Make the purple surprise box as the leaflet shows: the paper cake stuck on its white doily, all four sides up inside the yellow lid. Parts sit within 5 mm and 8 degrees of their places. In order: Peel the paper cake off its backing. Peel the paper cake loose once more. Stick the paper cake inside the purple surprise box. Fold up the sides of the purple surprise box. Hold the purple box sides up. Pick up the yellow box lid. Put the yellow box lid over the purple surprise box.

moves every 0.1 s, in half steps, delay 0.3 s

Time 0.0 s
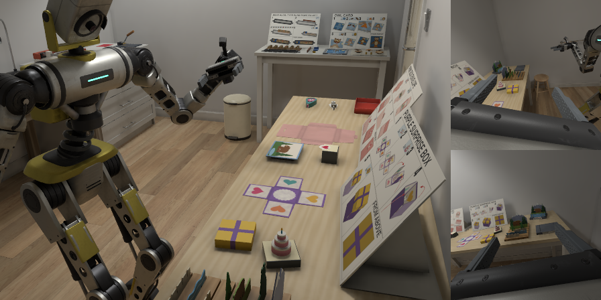C524 R379586391597507475475498403110e337625462 L489572558478507403409534523110e451618623

hold
B500500505
B500500518
B500500535
R502500501 L501500503 B500500550
R504500500 B500500561
L499500502 B500500567
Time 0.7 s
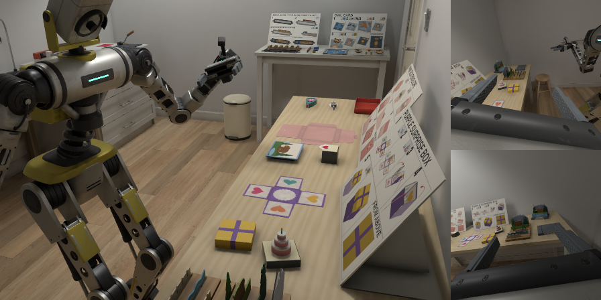C524 R382586391597507477477499403110e339625461 L489572560480507402408534521110e449618625

B500500566
B500500560
B500500549
B500500535
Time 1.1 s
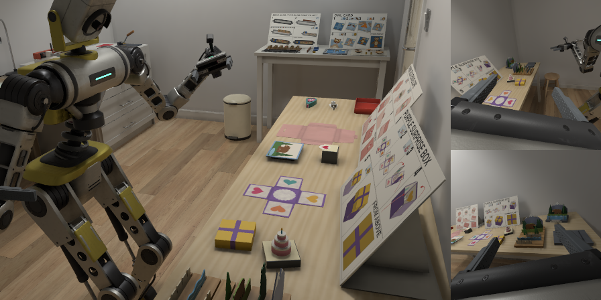C524 R413586394600507497497498400110e354625455 L483572581500507400406534502110e434618635

R498500499 L501500498 B500500518
R496500498
R496500498 L501500498
L501500498
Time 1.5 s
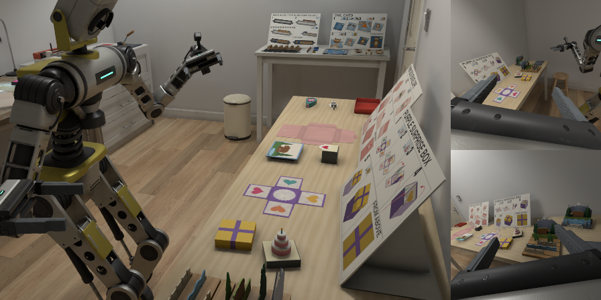C524 R432586399599507510510498401110e367625451 L477572594513507401406534490110e419618642

hold
hold
hold
L501500498
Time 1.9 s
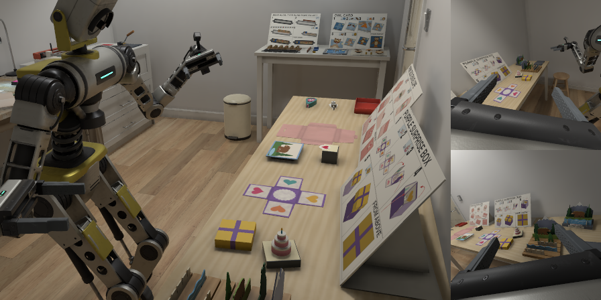C524 R432586399599507510510498401110e368625451 L477572594513507401406534490110e419618642

L503498495497500501500
L508494490494500499500
L511490483491500500500e505502496
L517484477487500499500e505500498
L521482470484500500500e509502496
L526478464481498501500e512504491
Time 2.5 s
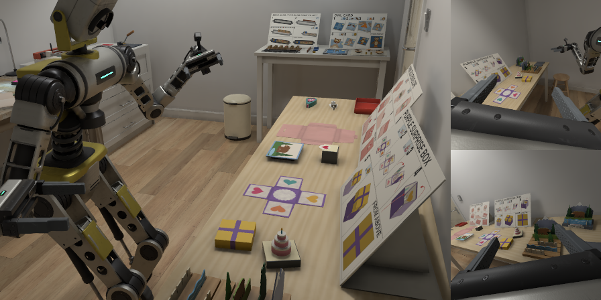C524 R432586399599507510510498401110e368625451 L478571593513506401406534489110e419618641

L529474459478498502500e514506487
L530474455474498502500e514506487
L534472450473496503500e515506485
L536472447472496505500e519506483
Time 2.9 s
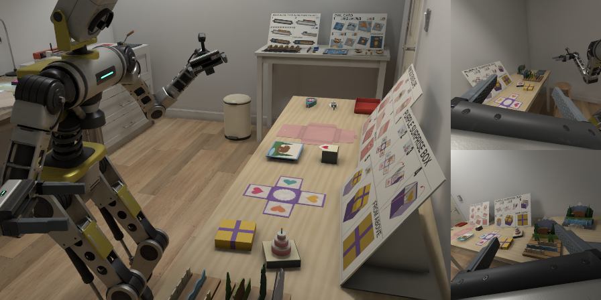C524 R432586399599507510510499401110e368625451 L482568588513496401406532486110e421619640

L538470443469494506500e521506482
L540474440469492510500e520506481
L539476437470492513500e522506480
L541482434471490516500e523504479
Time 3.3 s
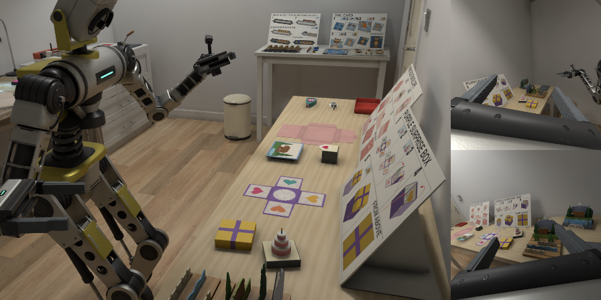C524 R432586399599507510510498401110e368625451 L490561576516475404406526478110e425620637

L540490431472490519500e523504479
L538496427475488520500e524502477
L536506426479486522500e526502478
L531516423481486526500e526500478
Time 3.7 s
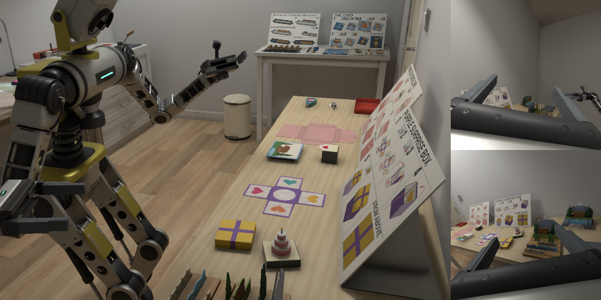C524 R432586399599507510510498401110e368625451 L497557564522458412406514469110e430621633

L527528421486486529500e526500478
L520538422491484529500
L513548423495484529500e526496478
L503558424501484530500e527494480
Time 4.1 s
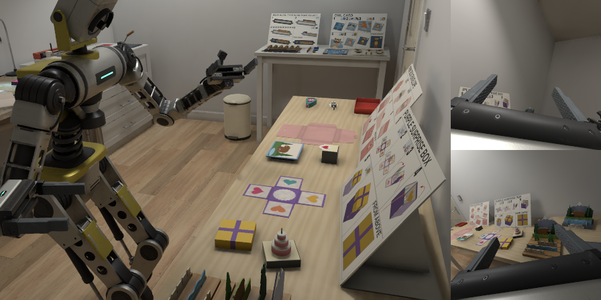C524 R432586399599507510510499401110e368625451 L506557546540448424409490459110e436621628

L497570427506482531500e527492480
L488578434511482529500e527492480
L479584443515482527500e527490480
L472588451520482527500e526490482
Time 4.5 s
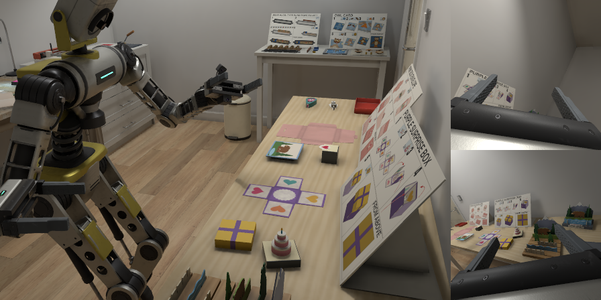C524 R432586399599507510510498401110e368625451 L509565531556454431417471451110e441621622

L468588462521482523500e524490481
L464590474525484521500e523490483
L461588483527484517500e521490482
L458584493528484515500e521488482
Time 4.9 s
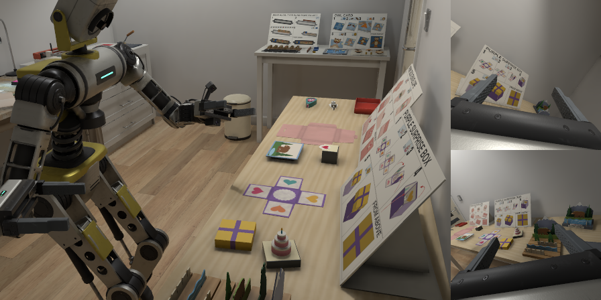C524 R432586399599507510510498401110e368625451 L505585517575476438434460436110e447620617

L460580503530484512500e519490483
L462572511529484509500e518490485
L465564517528486506500e515490485
L467558523527486506500e513492489
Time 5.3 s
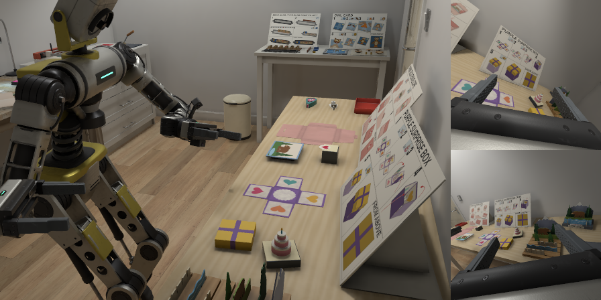C524 R432586399599507510510498401110e368625451 L497603513584498445448466422110e451618614

L469550524525488505500e511492488
L473540524521490503500e510492490
L479534525520490502500e509494491
L483528523518492501500e508496493
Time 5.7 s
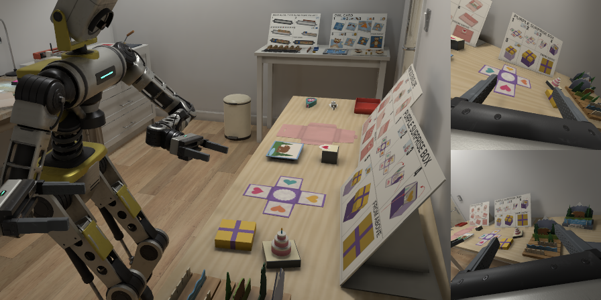C524 R432586399599507510510498401110e368625451 L490616515588511455457480412110e454616611

L486520517514494499500e506496494
L488516514509496500500e505498496
L492510510506496501500e504498497
hold
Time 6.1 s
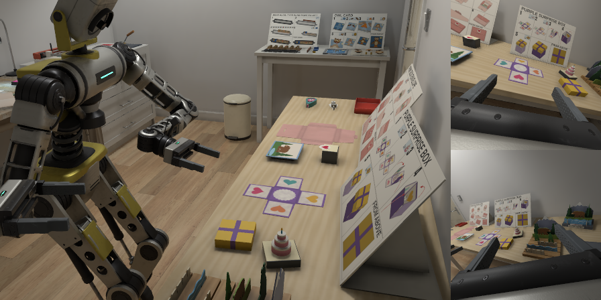C524 R432586399599507510510499401110e368625451 L484625521592519465465495406110e456614609

L500500500
hold
hold
R541514516500502512465 L508530498497500489500
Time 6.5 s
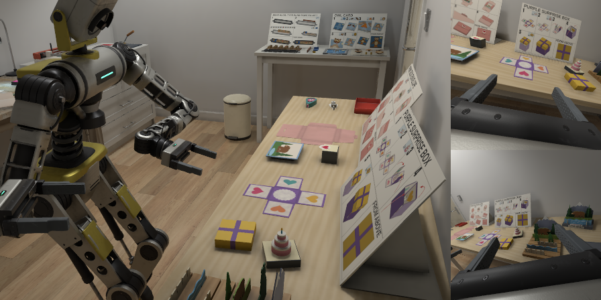C524 R432586399599507510510498401110e368625451 L482627523592521468467500405110e457614608

R583528532499502522500 L514560496493500480500
R601532540498502529500 L516574495491502475500
R598532538498502529500 L517572494491502475500
R598532538498504529500e521492478 L515574494492502477500
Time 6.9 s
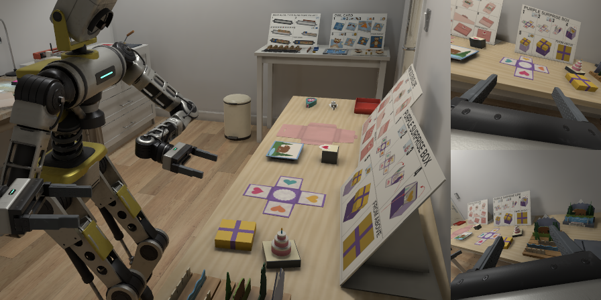C524 R438588401599513510510499400077e368625451 L483632523594516468468500405110e456615608

R598532538498504529500 L515568494493500480500
R598532538499504527500 L508542498496500486500
R598532538499502527500 L503514499
R597532540498502529500e556474456
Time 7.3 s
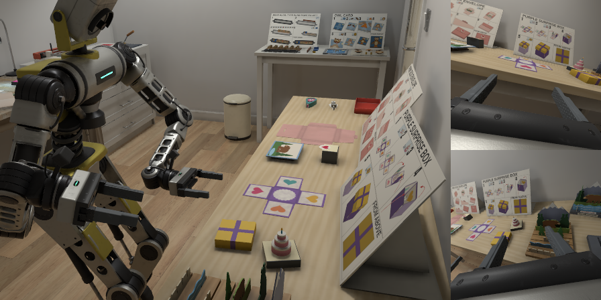C524 R459595409594533507508500400075e371624448 L487648522594497467467500406110e451619605

R598532538498504529500e569472458
R596532537498504529500e578468466
R596530537498504529500e590466474
R595530539498504529500e601468487
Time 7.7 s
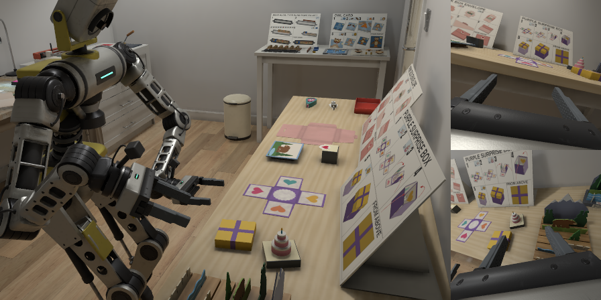C524 R477601417587550506507500400075e380619440 L487651522594492467467500406110e449621602

R596530537499502527500e608470503
R596530537501502528500
R593534538499504527500
R586548531499504522500
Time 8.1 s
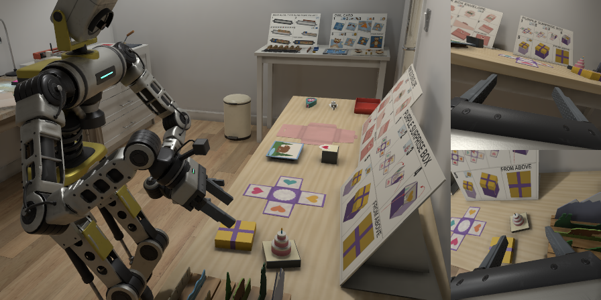C524 R498608425574567503504500400075e399613434 L488651522594492467467500406110e449621602

R570558522499502515500
R542542511500500509500
hold
hold
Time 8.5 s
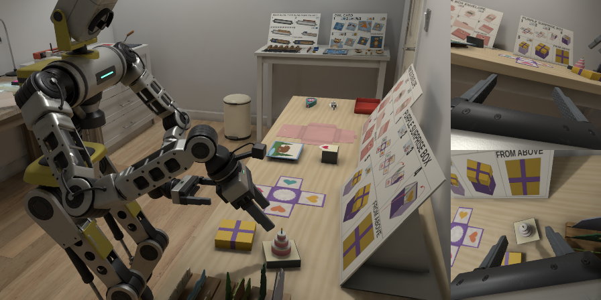C524 R518616432561580502502500400075e421606439 L488651522594492467467500406110e449621602

hold
R500500500
hold
R506510501500500500497
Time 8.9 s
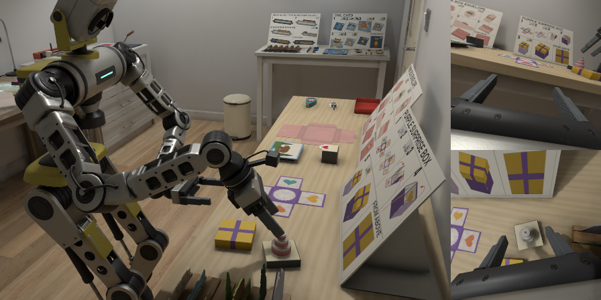C524 R523622434557582501502500400075e426605442 L488651522594492467467500406110e449621602

R519530503
R520548504
R512560502498500499497
R502558501e494522515
R500546500500500500497
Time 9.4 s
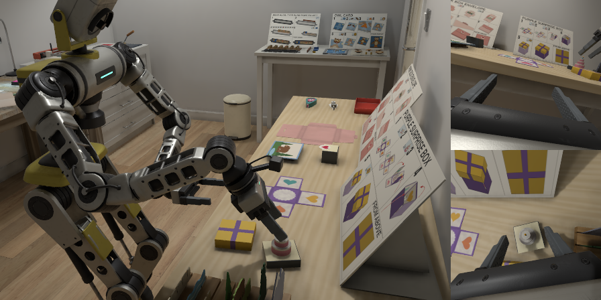C524 R525624434557582501502500400072e426605443 L488651522594492467467500406110e449621602

R500528500
R500512500500500500497
hold
hold
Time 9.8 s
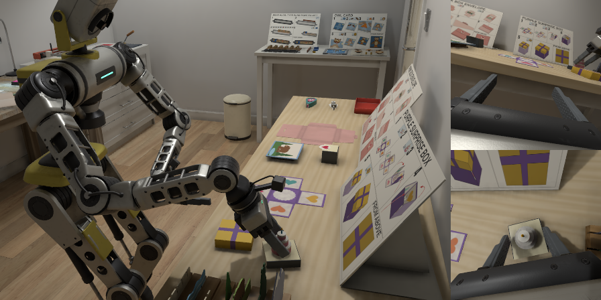C524 R526636434557582501502500400066e426608445 L488651522594492467467500406110e449621602

R500500500500500500497
hold
R500500500500500500497
hold
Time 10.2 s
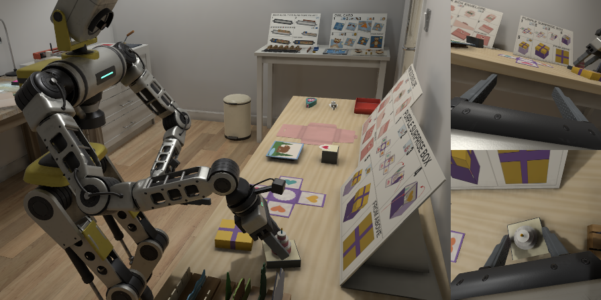C524 R526637434557582501502500400060e425609446 L488651522594492467467500406110e449621602

R500500500500500500497
hold
R500500500500500500497
hold
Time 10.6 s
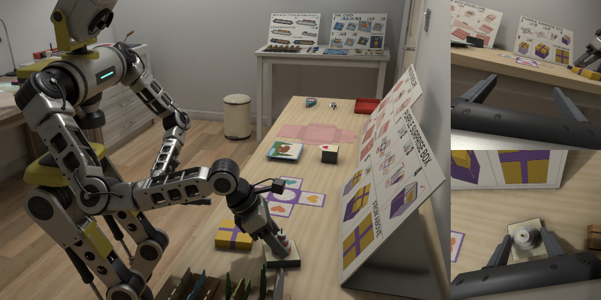C524 R526637434558582501502500400054e425609446 L488651522594492467467500406110e449621602

R500500500500500500497
hold
R500500500500500500497
hold
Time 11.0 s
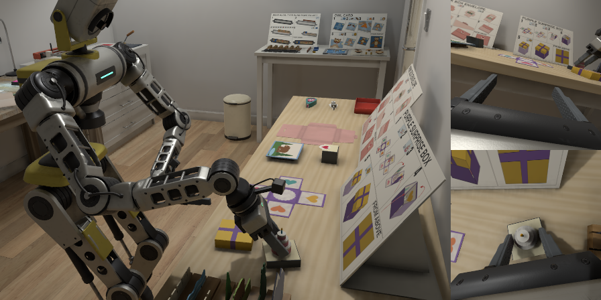C524 R526637434558582501502500400051e425609446 L488651522594492467467500406110e449621602

R500500500500500500497
hold
R498500499500500500497
hold
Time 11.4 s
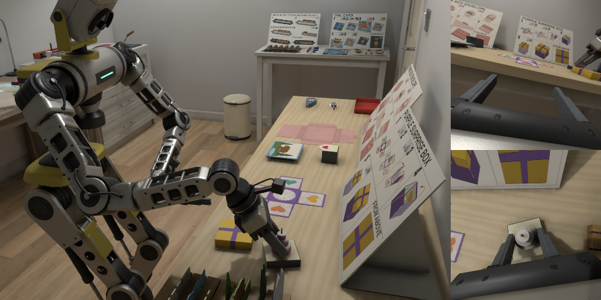C524 R526637435558582501502500400044e425609446 L488651522594492467467500406110e449621602

hold
hold
R502496501
R502488501
R500470500
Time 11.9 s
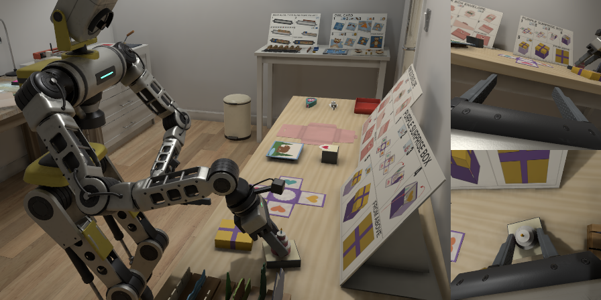C524 R526637434558582501502500400043e425609446 L488651522594492467467500406110e449621602

R500448500
R500450500
R500474500
hold
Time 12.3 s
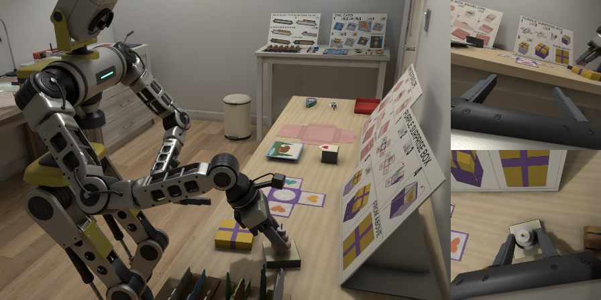C524 R526633434558582501502500400043e426608445 L488651522594492467467500406110e449621602

hold
R502472533
R504442568500498500500
R505432587e528494524
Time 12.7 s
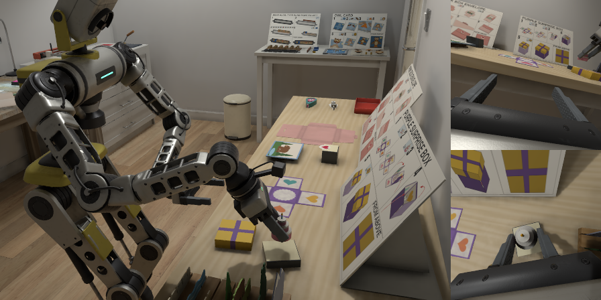C524 R526628435557582501502500400043e427606444 L488651522594492467467500406110e449621602

R505442590500496500500e530492528
R505452594500496500500e527486517
R505464599500496500500e526484514
R505482603e524486515
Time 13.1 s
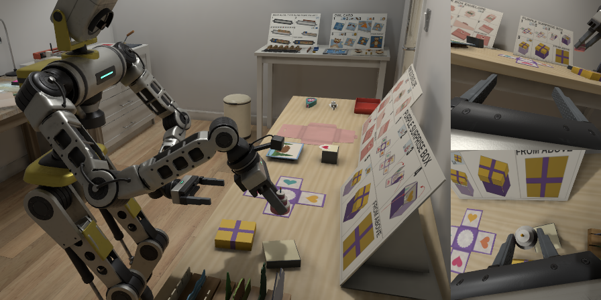C524 R527617449558582502503500400043e430605446 L488651522594492467467500406110e449621602

R506498606500496500500e522494526
R507514604e521496528 L500500500
R506528601502496501500e519500528
R504544596502496501500e513502526
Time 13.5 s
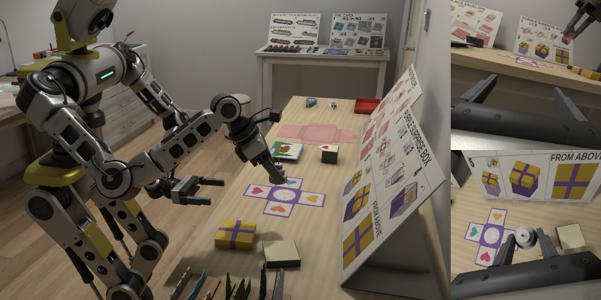C524 R528611467558582503505499400043e436602450 L488651522594492467467500406110e449621602

R504558589500496500500e509506525
R504564584500496500500e507506524
R502564574e507506524
R502540547
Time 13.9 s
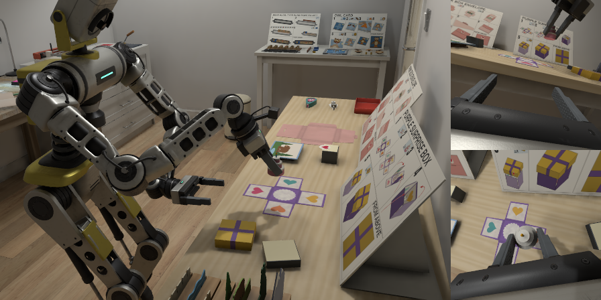C524 R529618491557582504508500400043e440602457 L488651522594492467467500406110e449621602

R500514516501498498500
hold
hold
hold
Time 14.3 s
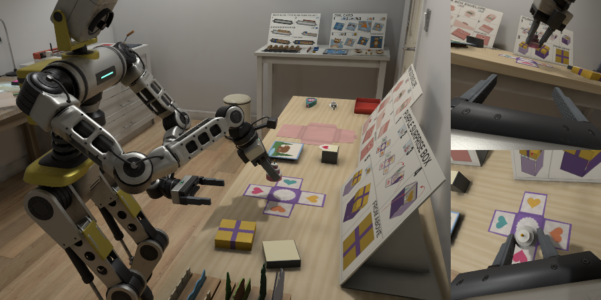C524 R530628504557582505509500400043e441603462 L488651522594492467467500406110e449621602

hold
R516518500
R533538502499500502500e514490517
R537546504e517484514
R531540501e513488514
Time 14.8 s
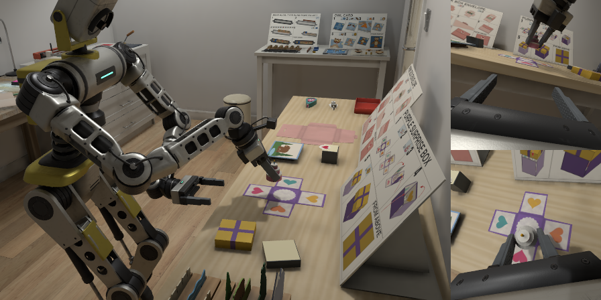C524 R530629504558582506510500401043e441603461 L488651522594492467467500406110e449621602

R518536501
R508530502
R502524501
R501514498
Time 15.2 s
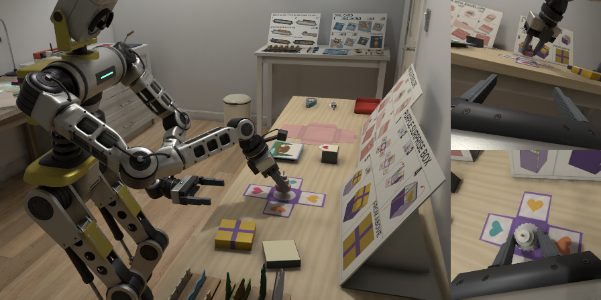C524 R537638504557582505510499401043e444601465 L488651522594492467467500406110e449621602

R500508500
hold
hold
R500496500
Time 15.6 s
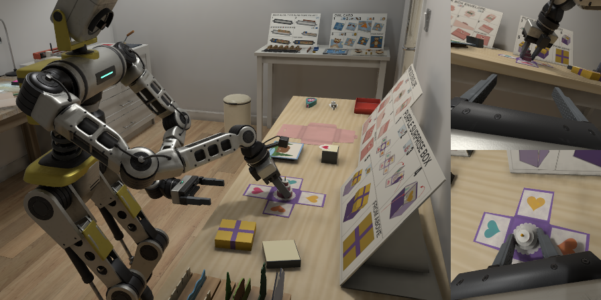C524 R538642504557582505510499401043e444602466 L488651522594492467467500406110e449621602

R500490500
R500486500
R500486500
R500490500
hold
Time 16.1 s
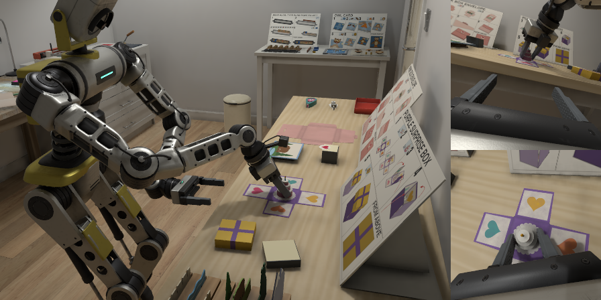C524 R538642505557582505510499401043e444602466 L488651522594492467467500406110e449621602

hold
hold
R490476497
R479452497
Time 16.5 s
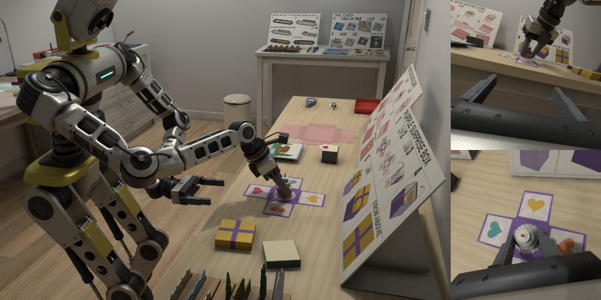C524 R538640505557582505510499401043e444601466 L488651522594492467467500406110e449621602

R467444498
R462456498
R474476497
R489492499
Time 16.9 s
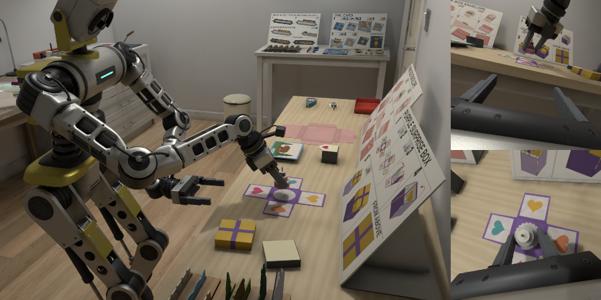C524 R535634504557582505510499401043e444601463 L488651522594492467467500406110e449621602

hold
hold
R517520502
R532540504
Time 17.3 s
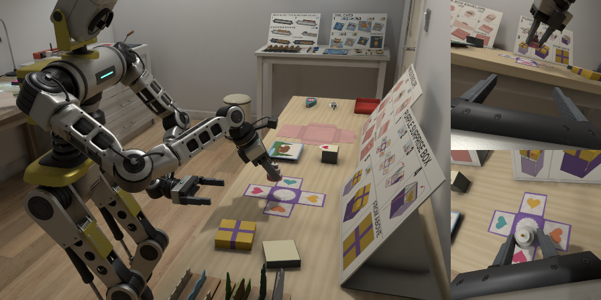C524 R530628504557582505510499401043e442600459 L488651522594492467467500406110e449621602

R534548505
R529542502
R517536502
R508530502
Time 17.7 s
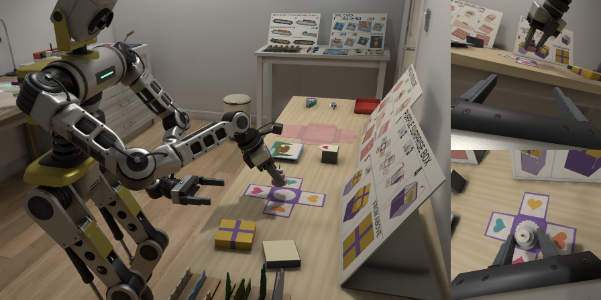C524 R534634504557582505510499401043e443600462 L488651522594492467467500406110e449621602

R502522501
R501512498
R500508500
R500508500
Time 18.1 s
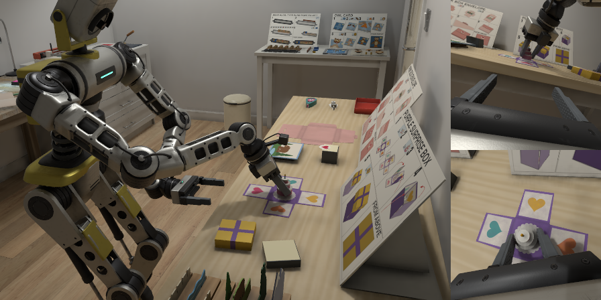C524 R538641505557582505510499401043e444601466 L488651522594492467467500406110e449621602

hold
hold
hold
R498498499
R498492499
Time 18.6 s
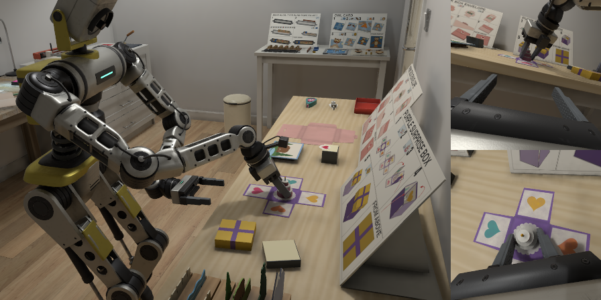C524 R538642505557582505510499401043e444602466 L488651522594492467467500406110e449621602

R500486500
R500484500
R500490500
hold
hold
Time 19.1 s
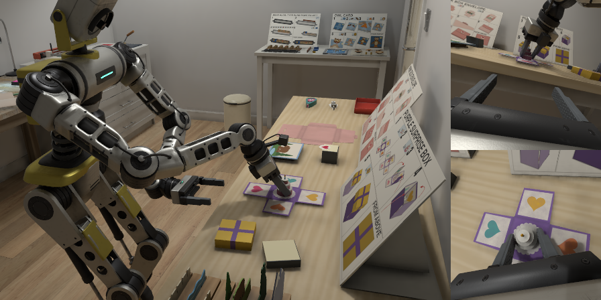C524 R538641505557582505510499401043e444601466 L488651522594492467467500406110e449621602

hold
R480500507
R458500514
R449500518
R452502517
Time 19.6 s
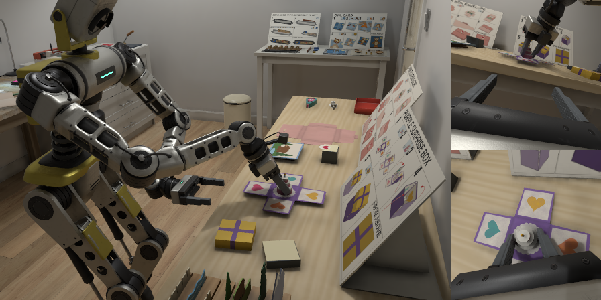C524 R537640505557582505510499401043e444601466 L488651522594492467467500406110e449621602

R452502517502500501500
R452502517
R451502519
R452502517
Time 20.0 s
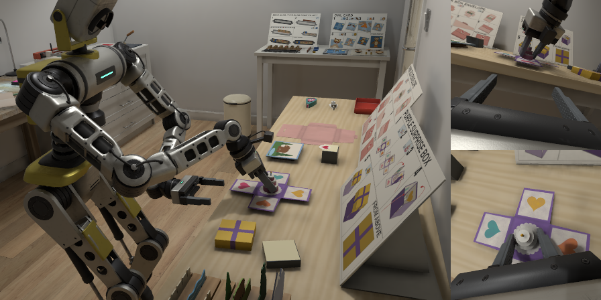C524 R527640508557582505510500401043e440605462 L488651522594492467467500406110e449621602

R450502516
R452500517
R452502517e491500484
R452502517e493498484
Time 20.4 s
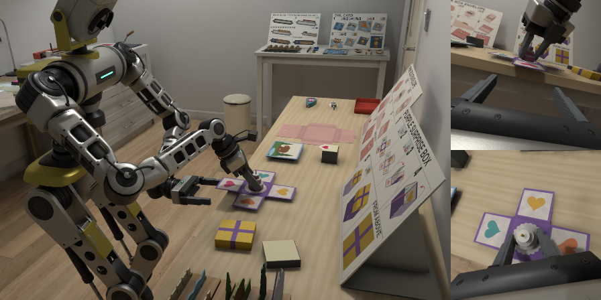C524 R516640512557582506510500401043e435609459 L488651522594492467467500406110e449621602

R452500517
R455502516
R471506511
R491508504
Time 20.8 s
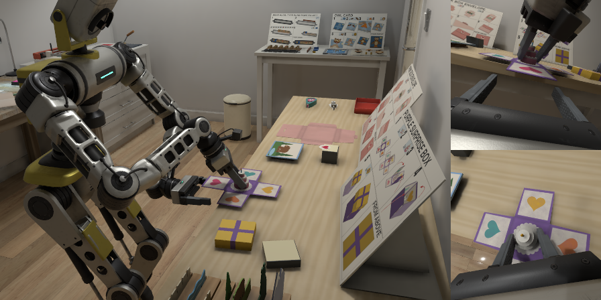C524 R506640516557582506510500401043e432610456 L488651522594492467467500406110e449621602

R500510500
R500508500
R500504500
hold
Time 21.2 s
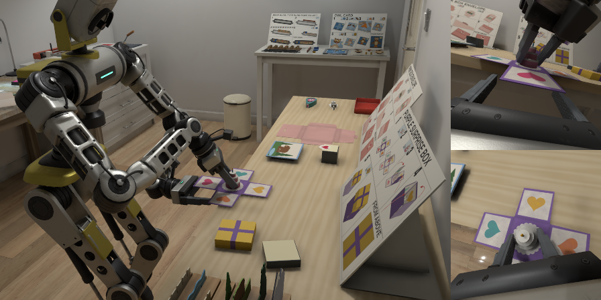C524 R501641517557582506510500401043e430612456 L488651522594492467467500406110e449621602

hold
R500500500500500500510
hold
hold
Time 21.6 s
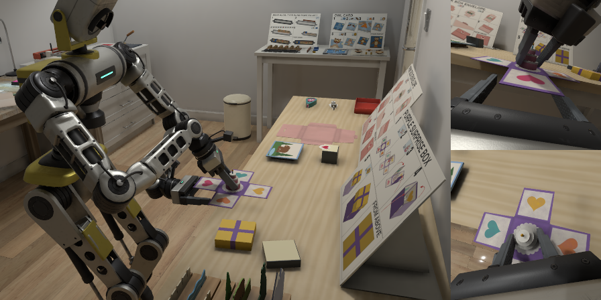C524 R501642518557582506510500401043e430612456 L488651522594492467467500406110e449621602

hold
R500500500499502502500
R500502500500508512500e518486505
R500502500502514522500e531476510
R500500500503518527500
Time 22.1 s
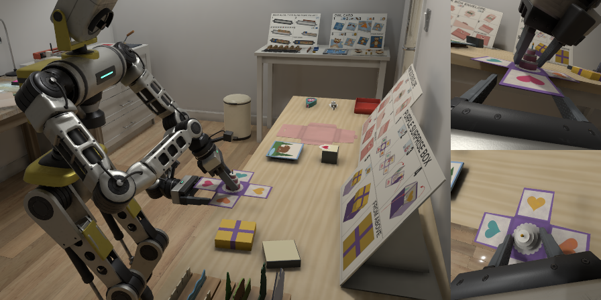C524 R501642518557582506510500401053e430612456 L488651522594492467467500406110e449621602

R497502501503520527500
R497502501503520527500
R498500499503518527500e528478520
R500500500503518527500e532470513
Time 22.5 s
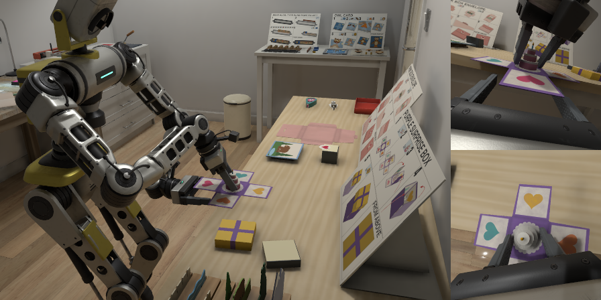C524 R501642517546589502501502400053e435609458 L488651522594492467467500406110e449621602

R500502500503518527500 L503500499
R498502499502518529500 L516500495
R498500499503518527500 L531500490e514490487
R500500500503518527500 L537500486
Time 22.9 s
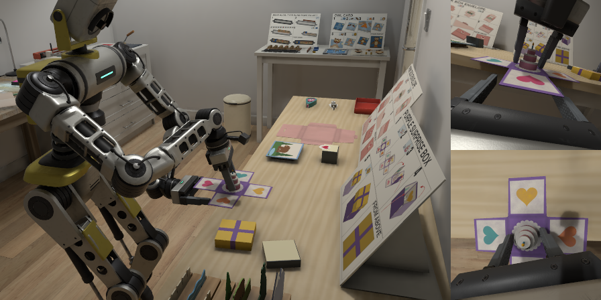C524 R500643517527596499486503401053e441605463 L488651522594492467467500406110e449621602

R497504501503518524500 L535498485
R498508499500512516500 L523496492
R500514500 L508492498
R500510500 L500478500
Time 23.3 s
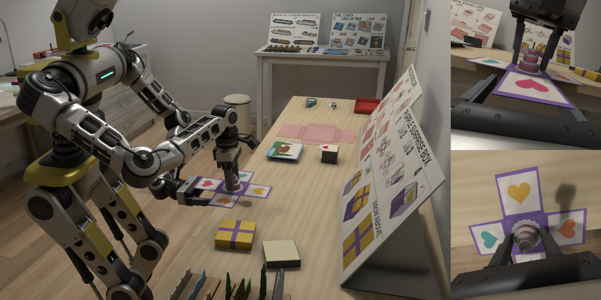C524 R500643517509600499474502403053e445602469 L492651520594492467467500406110e452620600

L500462500
L500456500
L503458499499500502500
L515470494501500507500
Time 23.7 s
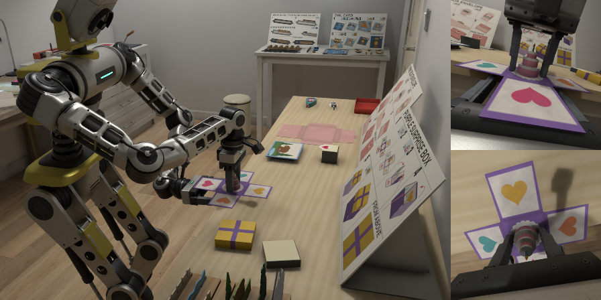C524 R500645517500600500467499406053e446601472 L496648519594492467467500406110e453619600

L531484490504500514500
L543494485506500517500
L550498484506500517500e523478492
L544500486505500512500e519480490
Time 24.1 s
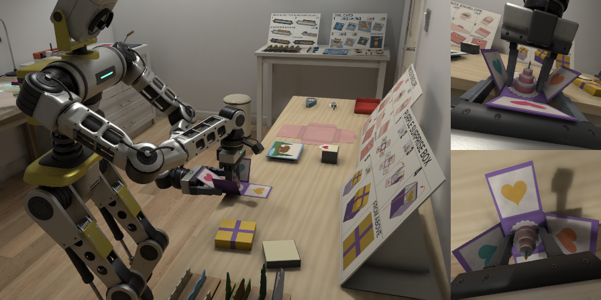C524 R500645517500600500467500406053e446601472 L497641518594495467467500406110e456616602

L535502490503500506500e514486492
L524504490502500505500
L520502493502500505500
L512500495
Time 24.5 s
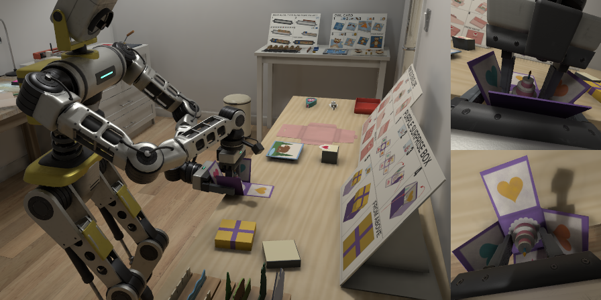C524 R500645517500600500467500406053e446601471 L505640515594506467467500406110e460612601

hold
hold
L500500500500500500490
L500500500500500500490
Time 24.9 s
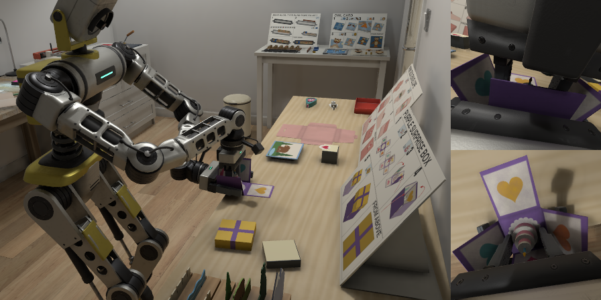C524 R500645517500600500467500406053e446601471 L510640514594510468467500405110e461611600

L500500500500500500490
L500500500500500500490
hold
hold
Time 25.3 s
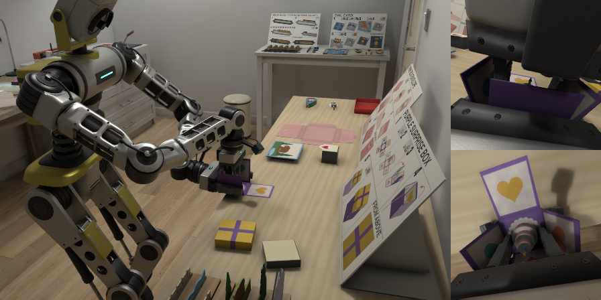C524 R500645517500600500467500406053e446601471 L510640514594510468467500405100e461611600

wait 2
R500462500e514472487
R500418500e526444478
R501394498e532424472
R497400494500500500540e527416467
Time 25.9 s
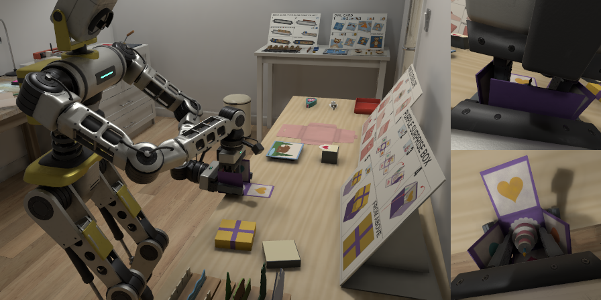C524 R500645517500600500467500406053e446601471 L510640514594510468468500405091e461611600

R489414466500500500540e512418445
R482432438501500498540e494426424 L502500501500500500490
R483458415498498492522e473442408 L500502500
R490480403495496484500e458464406 L500502500500500500497
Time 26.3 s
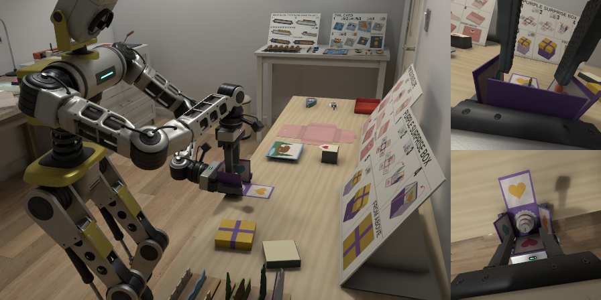C524 R500628517500600499467500406053e452587466 L510640514594510468467500405090e461611600

R495492397495494477500
R498498396492494473500
R500500397490494472500
R500504397491494470500
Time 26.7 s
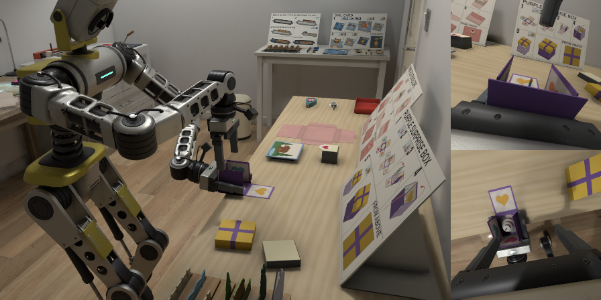C524 R496615500507600498469500405110e447574447 L511640514594510467467500406079e461611600

R501514398491492470500
R501528402491492470500
R501544411491494470500
R502558421493494471500
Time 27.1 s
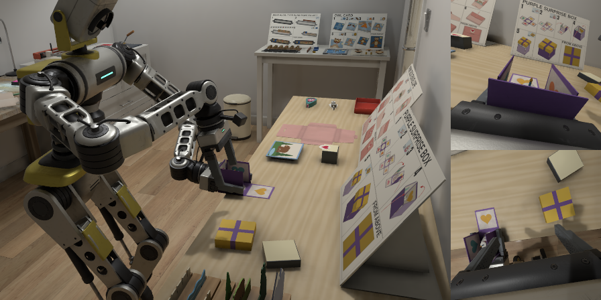C524 R496615478529596493473501404110e432574430 L511640514594510467467500406079e461611600

R511572438495494477500
R515576456495496484500
R513550477
R504518493499500497500
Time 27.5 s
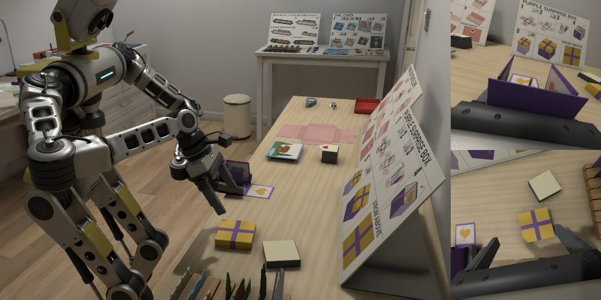C524 R496622461547588490478500403110e413577419 L510640514594510467467500405079e461611600

R502502501
hold
L500500500
R503502499500500500496
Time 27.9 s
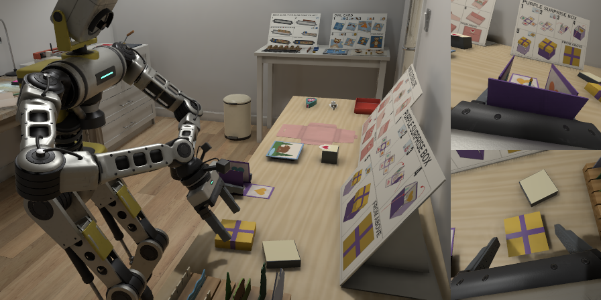C524 R499635453556582489480500402110e409580418 L510640514594510467467500405079e461611600

R513514501
R521526503500500500496
R517530502
R507526499
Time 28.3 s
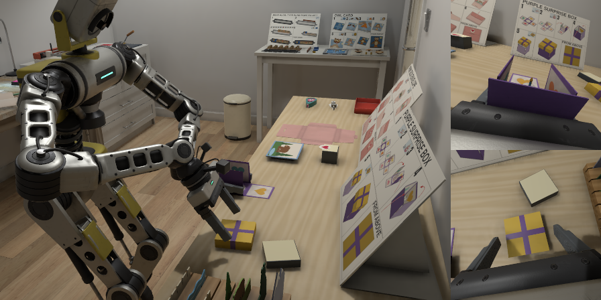C524 R499635453556582489480500402106e409581418 L510640514594510467467500405079e461611600

hold
R500504500
hold
R500500500500500500496
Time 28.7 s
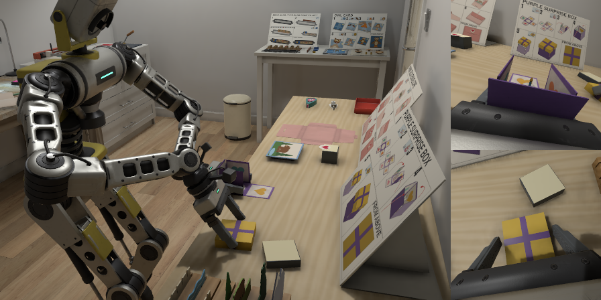C524 R502640453556582489480500402102e412584420 L510640514594510467467500405079e461611600

hold
hold
R500500500500500500496
hold
R500500500500500500496
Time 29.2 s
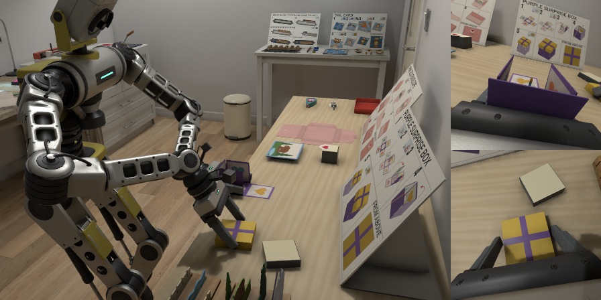C524 R502641453556582489480500402098e412584420 L510640514594510467467500405079e461611600

hold
R500500500500500500496
hold
R500500500500500500496
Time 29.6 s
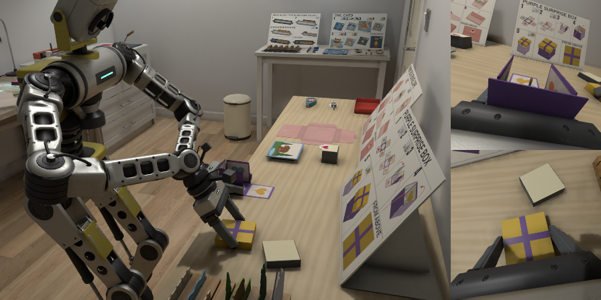C524 R502641453556582489480500402090e412584420 L510640514594510467467500405079e461611600

hold
R500500500500500500496
hold
hold
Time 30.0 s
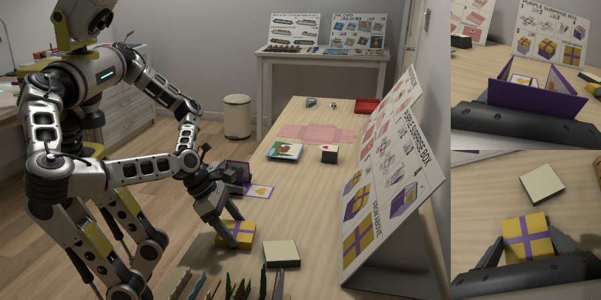C524 R502641453556582489480500402085e412584420 L510640514594510467467500405079e461611600

R500496500
R500488500
R500470500
R500450500
R500452500
R500474500
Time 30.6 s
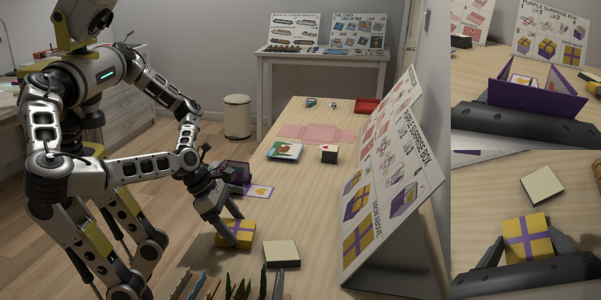C524 R502640453556582489480500402085e412583420 L510640514594510467467500405079e461611600

hold
hold
hold
R506492517504486502500
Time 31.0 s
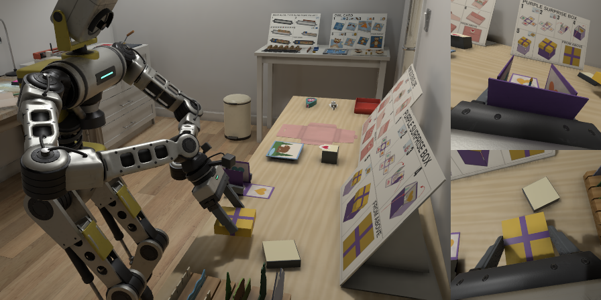C524 R502632453556582489480500402085e412581419 L510640514594510467467500405079e461611600

R513484535509472505500
R516480541511466506500
R515480540511464506500
R513478539511464506500
R513478539511464506500
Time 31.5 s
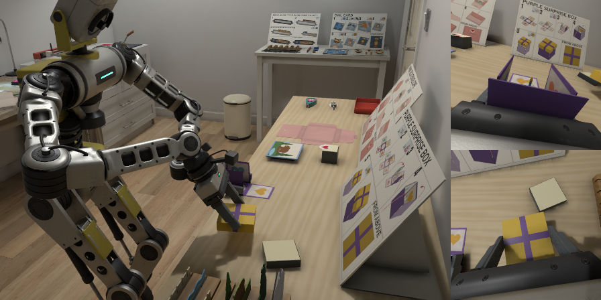C524 R503630457555583497490503401085e412580420 L510640514594510467467500405079e461611600

R515478540511466506500
R512480541511466506500
R510480540511464506500 L499496502498500492500
R511478538511464506500 L497490501494500485500
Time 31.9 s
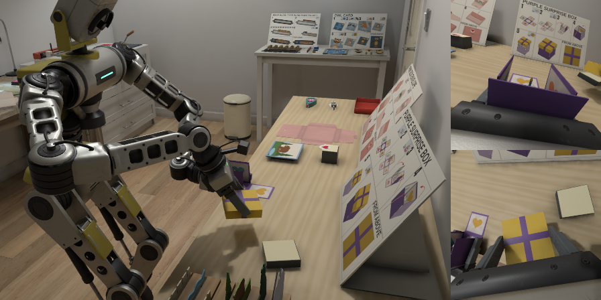C524 R506625465549585517516510402085e416578421 L510640514594510467467500405079e461611600

R511478538511464506500 L495488502494500478500
R511480538511466506500 L495486502491500475500
R511478538511466506500 L495486502490500472500
R509478537511464506500 L493486501489500471500
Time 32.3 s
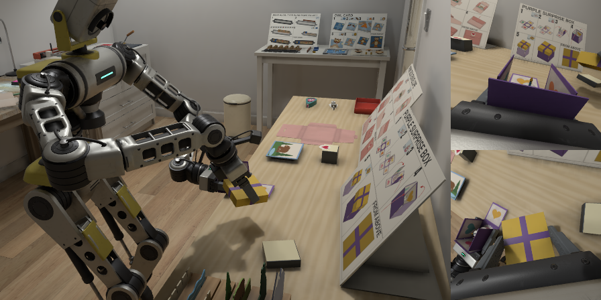C524 R509621474539585536541519411085e422578424 L510639514594505467467500405079e461612600

R509478537511464506500 L491488504490500472500
R511478538511466506500 L489490503491502475500
R511482543508466507500 L494490503494500478500
R513488551508466507500 L496494503495500484500
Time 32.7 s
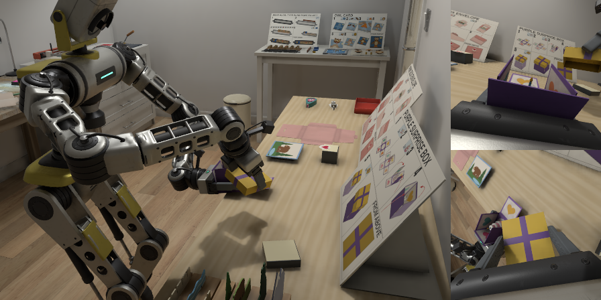C524 R511616482523583551561528426085e431578430 L509636514593483468467500405079e459614597

R519500565511466506500 L497496501496500491500
R523510579511468506500
R523516583507472504500
R523520579505476503500
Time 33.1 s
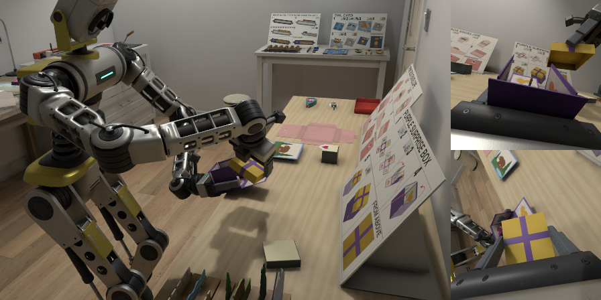C524 R514612491505580560576536446085e441577441 L507634515589467469467500406079e457615594

R519518561504484502500
R510510531502492501500
hold
hold
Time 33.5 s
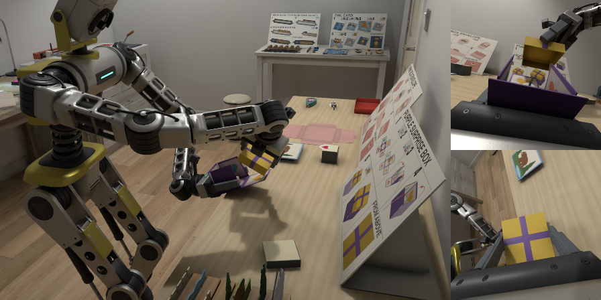C524 R518615508488575565585542467085e454575462 L507634515589465469467500406079e457616594

hold
hold
R500522500
R499542502
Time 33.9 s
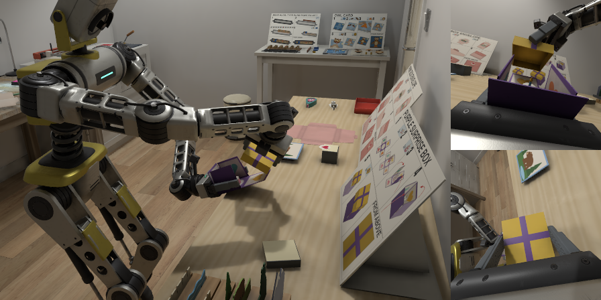C524 R520616512485575565586543471085e456574469 L507634515589465469467500406079e457616594

R499544502
R497532501
R492516502
R484500505
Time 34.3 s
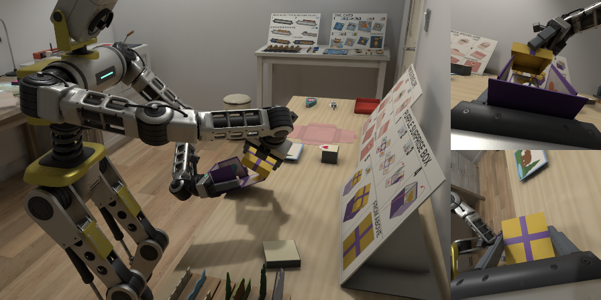C524 R519621512485575565585543470085e456576470 L507634515589465469467500406079e457616594

R480486507499500497500
R480476507498500495500
R478474506498500495500 L501502498503500504500
R478478506 L503502499502500508500
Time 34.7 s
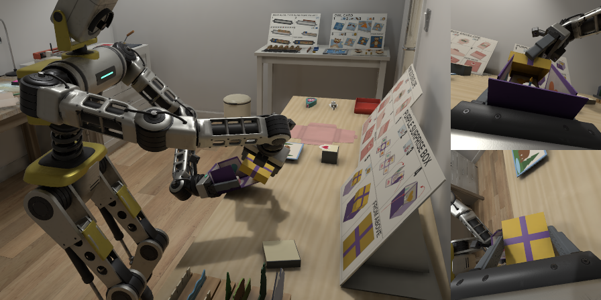C524 R518625513485575565586543470085e454579467 L507634515589465469467500406079e457616594

R478484506499500497500 L505504498503500511500
R477490508498498495500 L505506498504500514500
R477496508498498492500 L505508498506500517500
R477498508498500492500 L506508497507500520500
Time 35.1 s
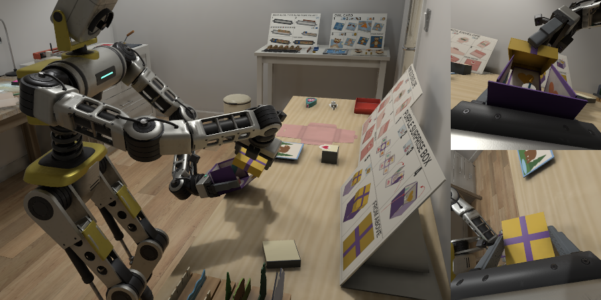C524 R514620514488576564587539470085e451580458 L507634515589467469467500406079e457615594

R478502506498500495500 L506508497507500520500e510488510
R481504506500500496500 L505510498508500523500
R483506506500500496500 L505510498508500523500
R485506506498500495500 L505510498506500522500
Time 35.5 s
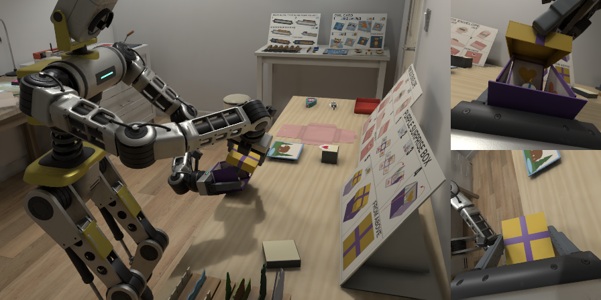C524 R508618516492578562589534469085e447581452 L509636514593481468467500406079e458615597

R486510504497500494500 L505510498506500519500
R486512504496500491500 L504510497506500517500
R486512504495500488500 L503510499507500513500
R489510503494500485500 L503506499504500509500
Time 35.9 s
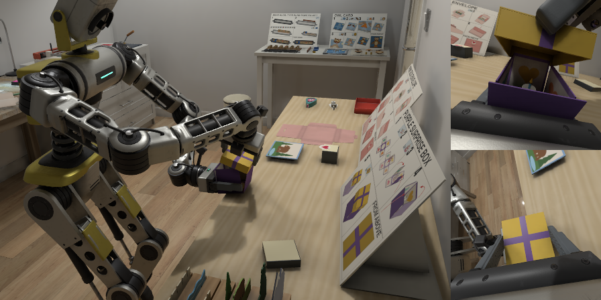C524 R505620517495578562590530469085e445583448 L510638514594498467467500406079e460613599

R492512502493500480500 L502504501502500505500
R494512503493498476500 L500502500501500503500
R495512502493498476500 L500502500
R495510502493500480500
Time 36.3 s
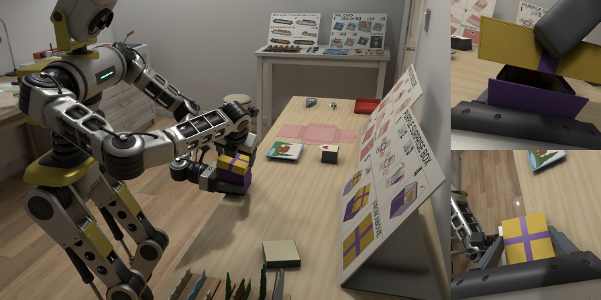C524 R502622518502581559592521468085e442584444 L510640514594509467467500406079e460612600

R500514500495500488500
R503516499
R503512499
hold
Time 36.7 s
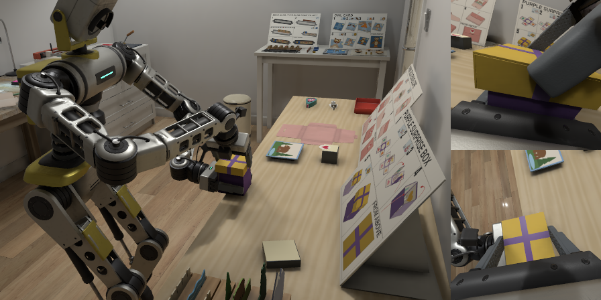C524 R501625519516582554595503468085e439585441 L511640514594510467467500406079e461612600

hold
hold
L500500500499500502523
hold
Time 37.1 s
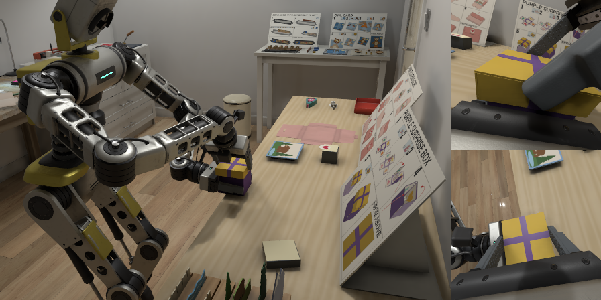C524 R501627518517583554595501468085e438586441 L511640514594510467467500406079e461612600

hold
hold
R500498500 L485498506
R500492500 L463496514
R509490496 L444494519
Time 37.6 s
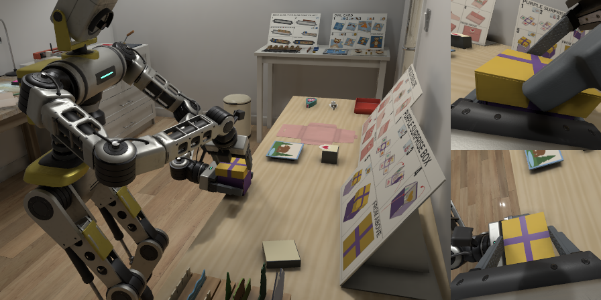C524 R501627519517583554595501468085e438586441 L510640514594510467467499406102e460612600

R528494490 L438494521
R543500485 L438494521e489510517
R545500484501502498500 L438494521e490508515
R545500484 L452496517
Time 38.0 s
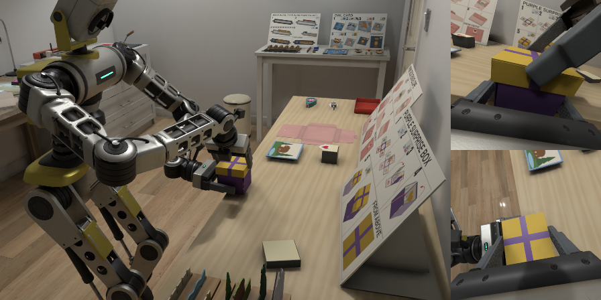C524 R502626518517583554595501468085e439585441 L503639516594510467467499406102e459613603

R544500486 L477498508
R536502488
R517508494
R504510497
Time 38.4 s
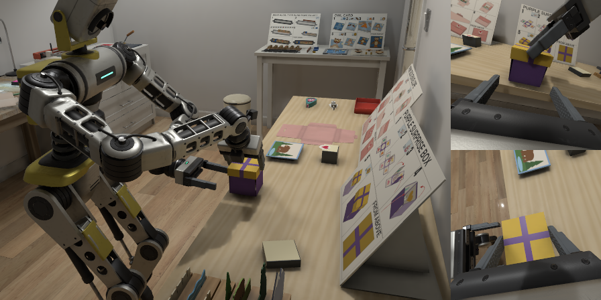C524 R511626515518582554595501467085e442585445 L491638520594510467467500406102e456615607

R500512500
R500510500
hold
hold
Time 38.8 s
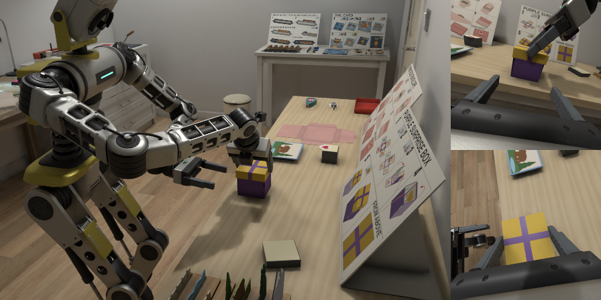C524 R516627513518582554595501467085e444585447 L490638521594510467467500406102e456615607

hold
hold
R500504500499498502521
hold
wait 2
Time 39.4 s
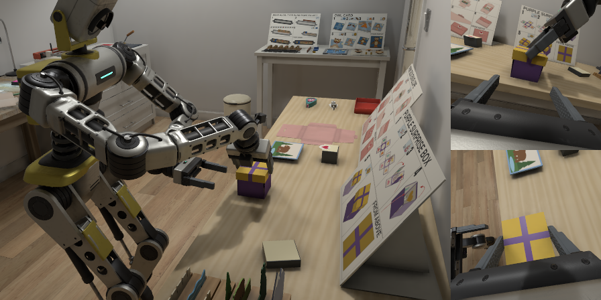C524 R516628513519582554594500467085e443585447 L490638521594510467467499406102e456615607

R498484499
R499460497
R497436489
R494420478
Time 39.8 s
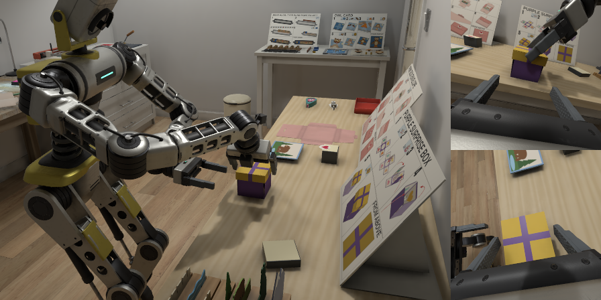C524 R516628513518582554595501468106e444585448 L490638521594510467467499406102e456615607

R491416470
R491414467
R491434475
R495468488
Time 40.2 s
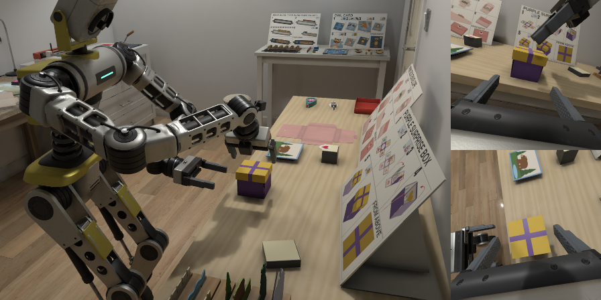C524 R515616511518582554595501468106e444580445 L490638521594510467467499406102e456615607

R499494497
hold
hold
hold
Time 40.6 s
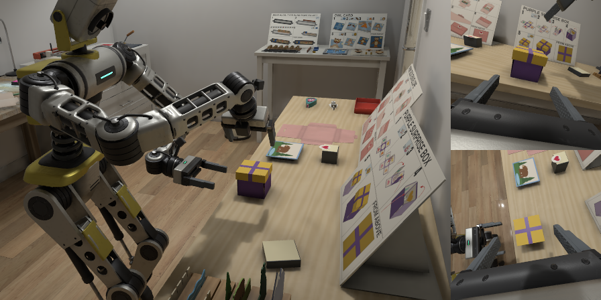C524 R513603506518582554595501468106e443574441 L490638521594510467467499406102e456615607

hold
hold
hold
hold
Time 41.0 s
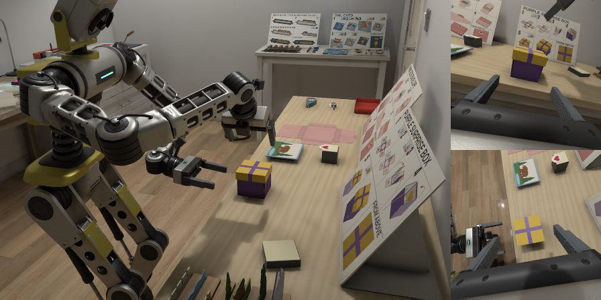C524 R513603506518582554595501468106e443574441 L490638521594510467467499406102e456615607

hold
hold
hold
hold
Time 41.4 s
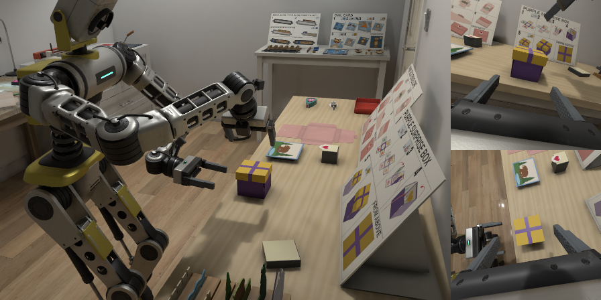C524 R513603506518582554595501468106e443574441 L490638521594510467467499406102e456615607

done
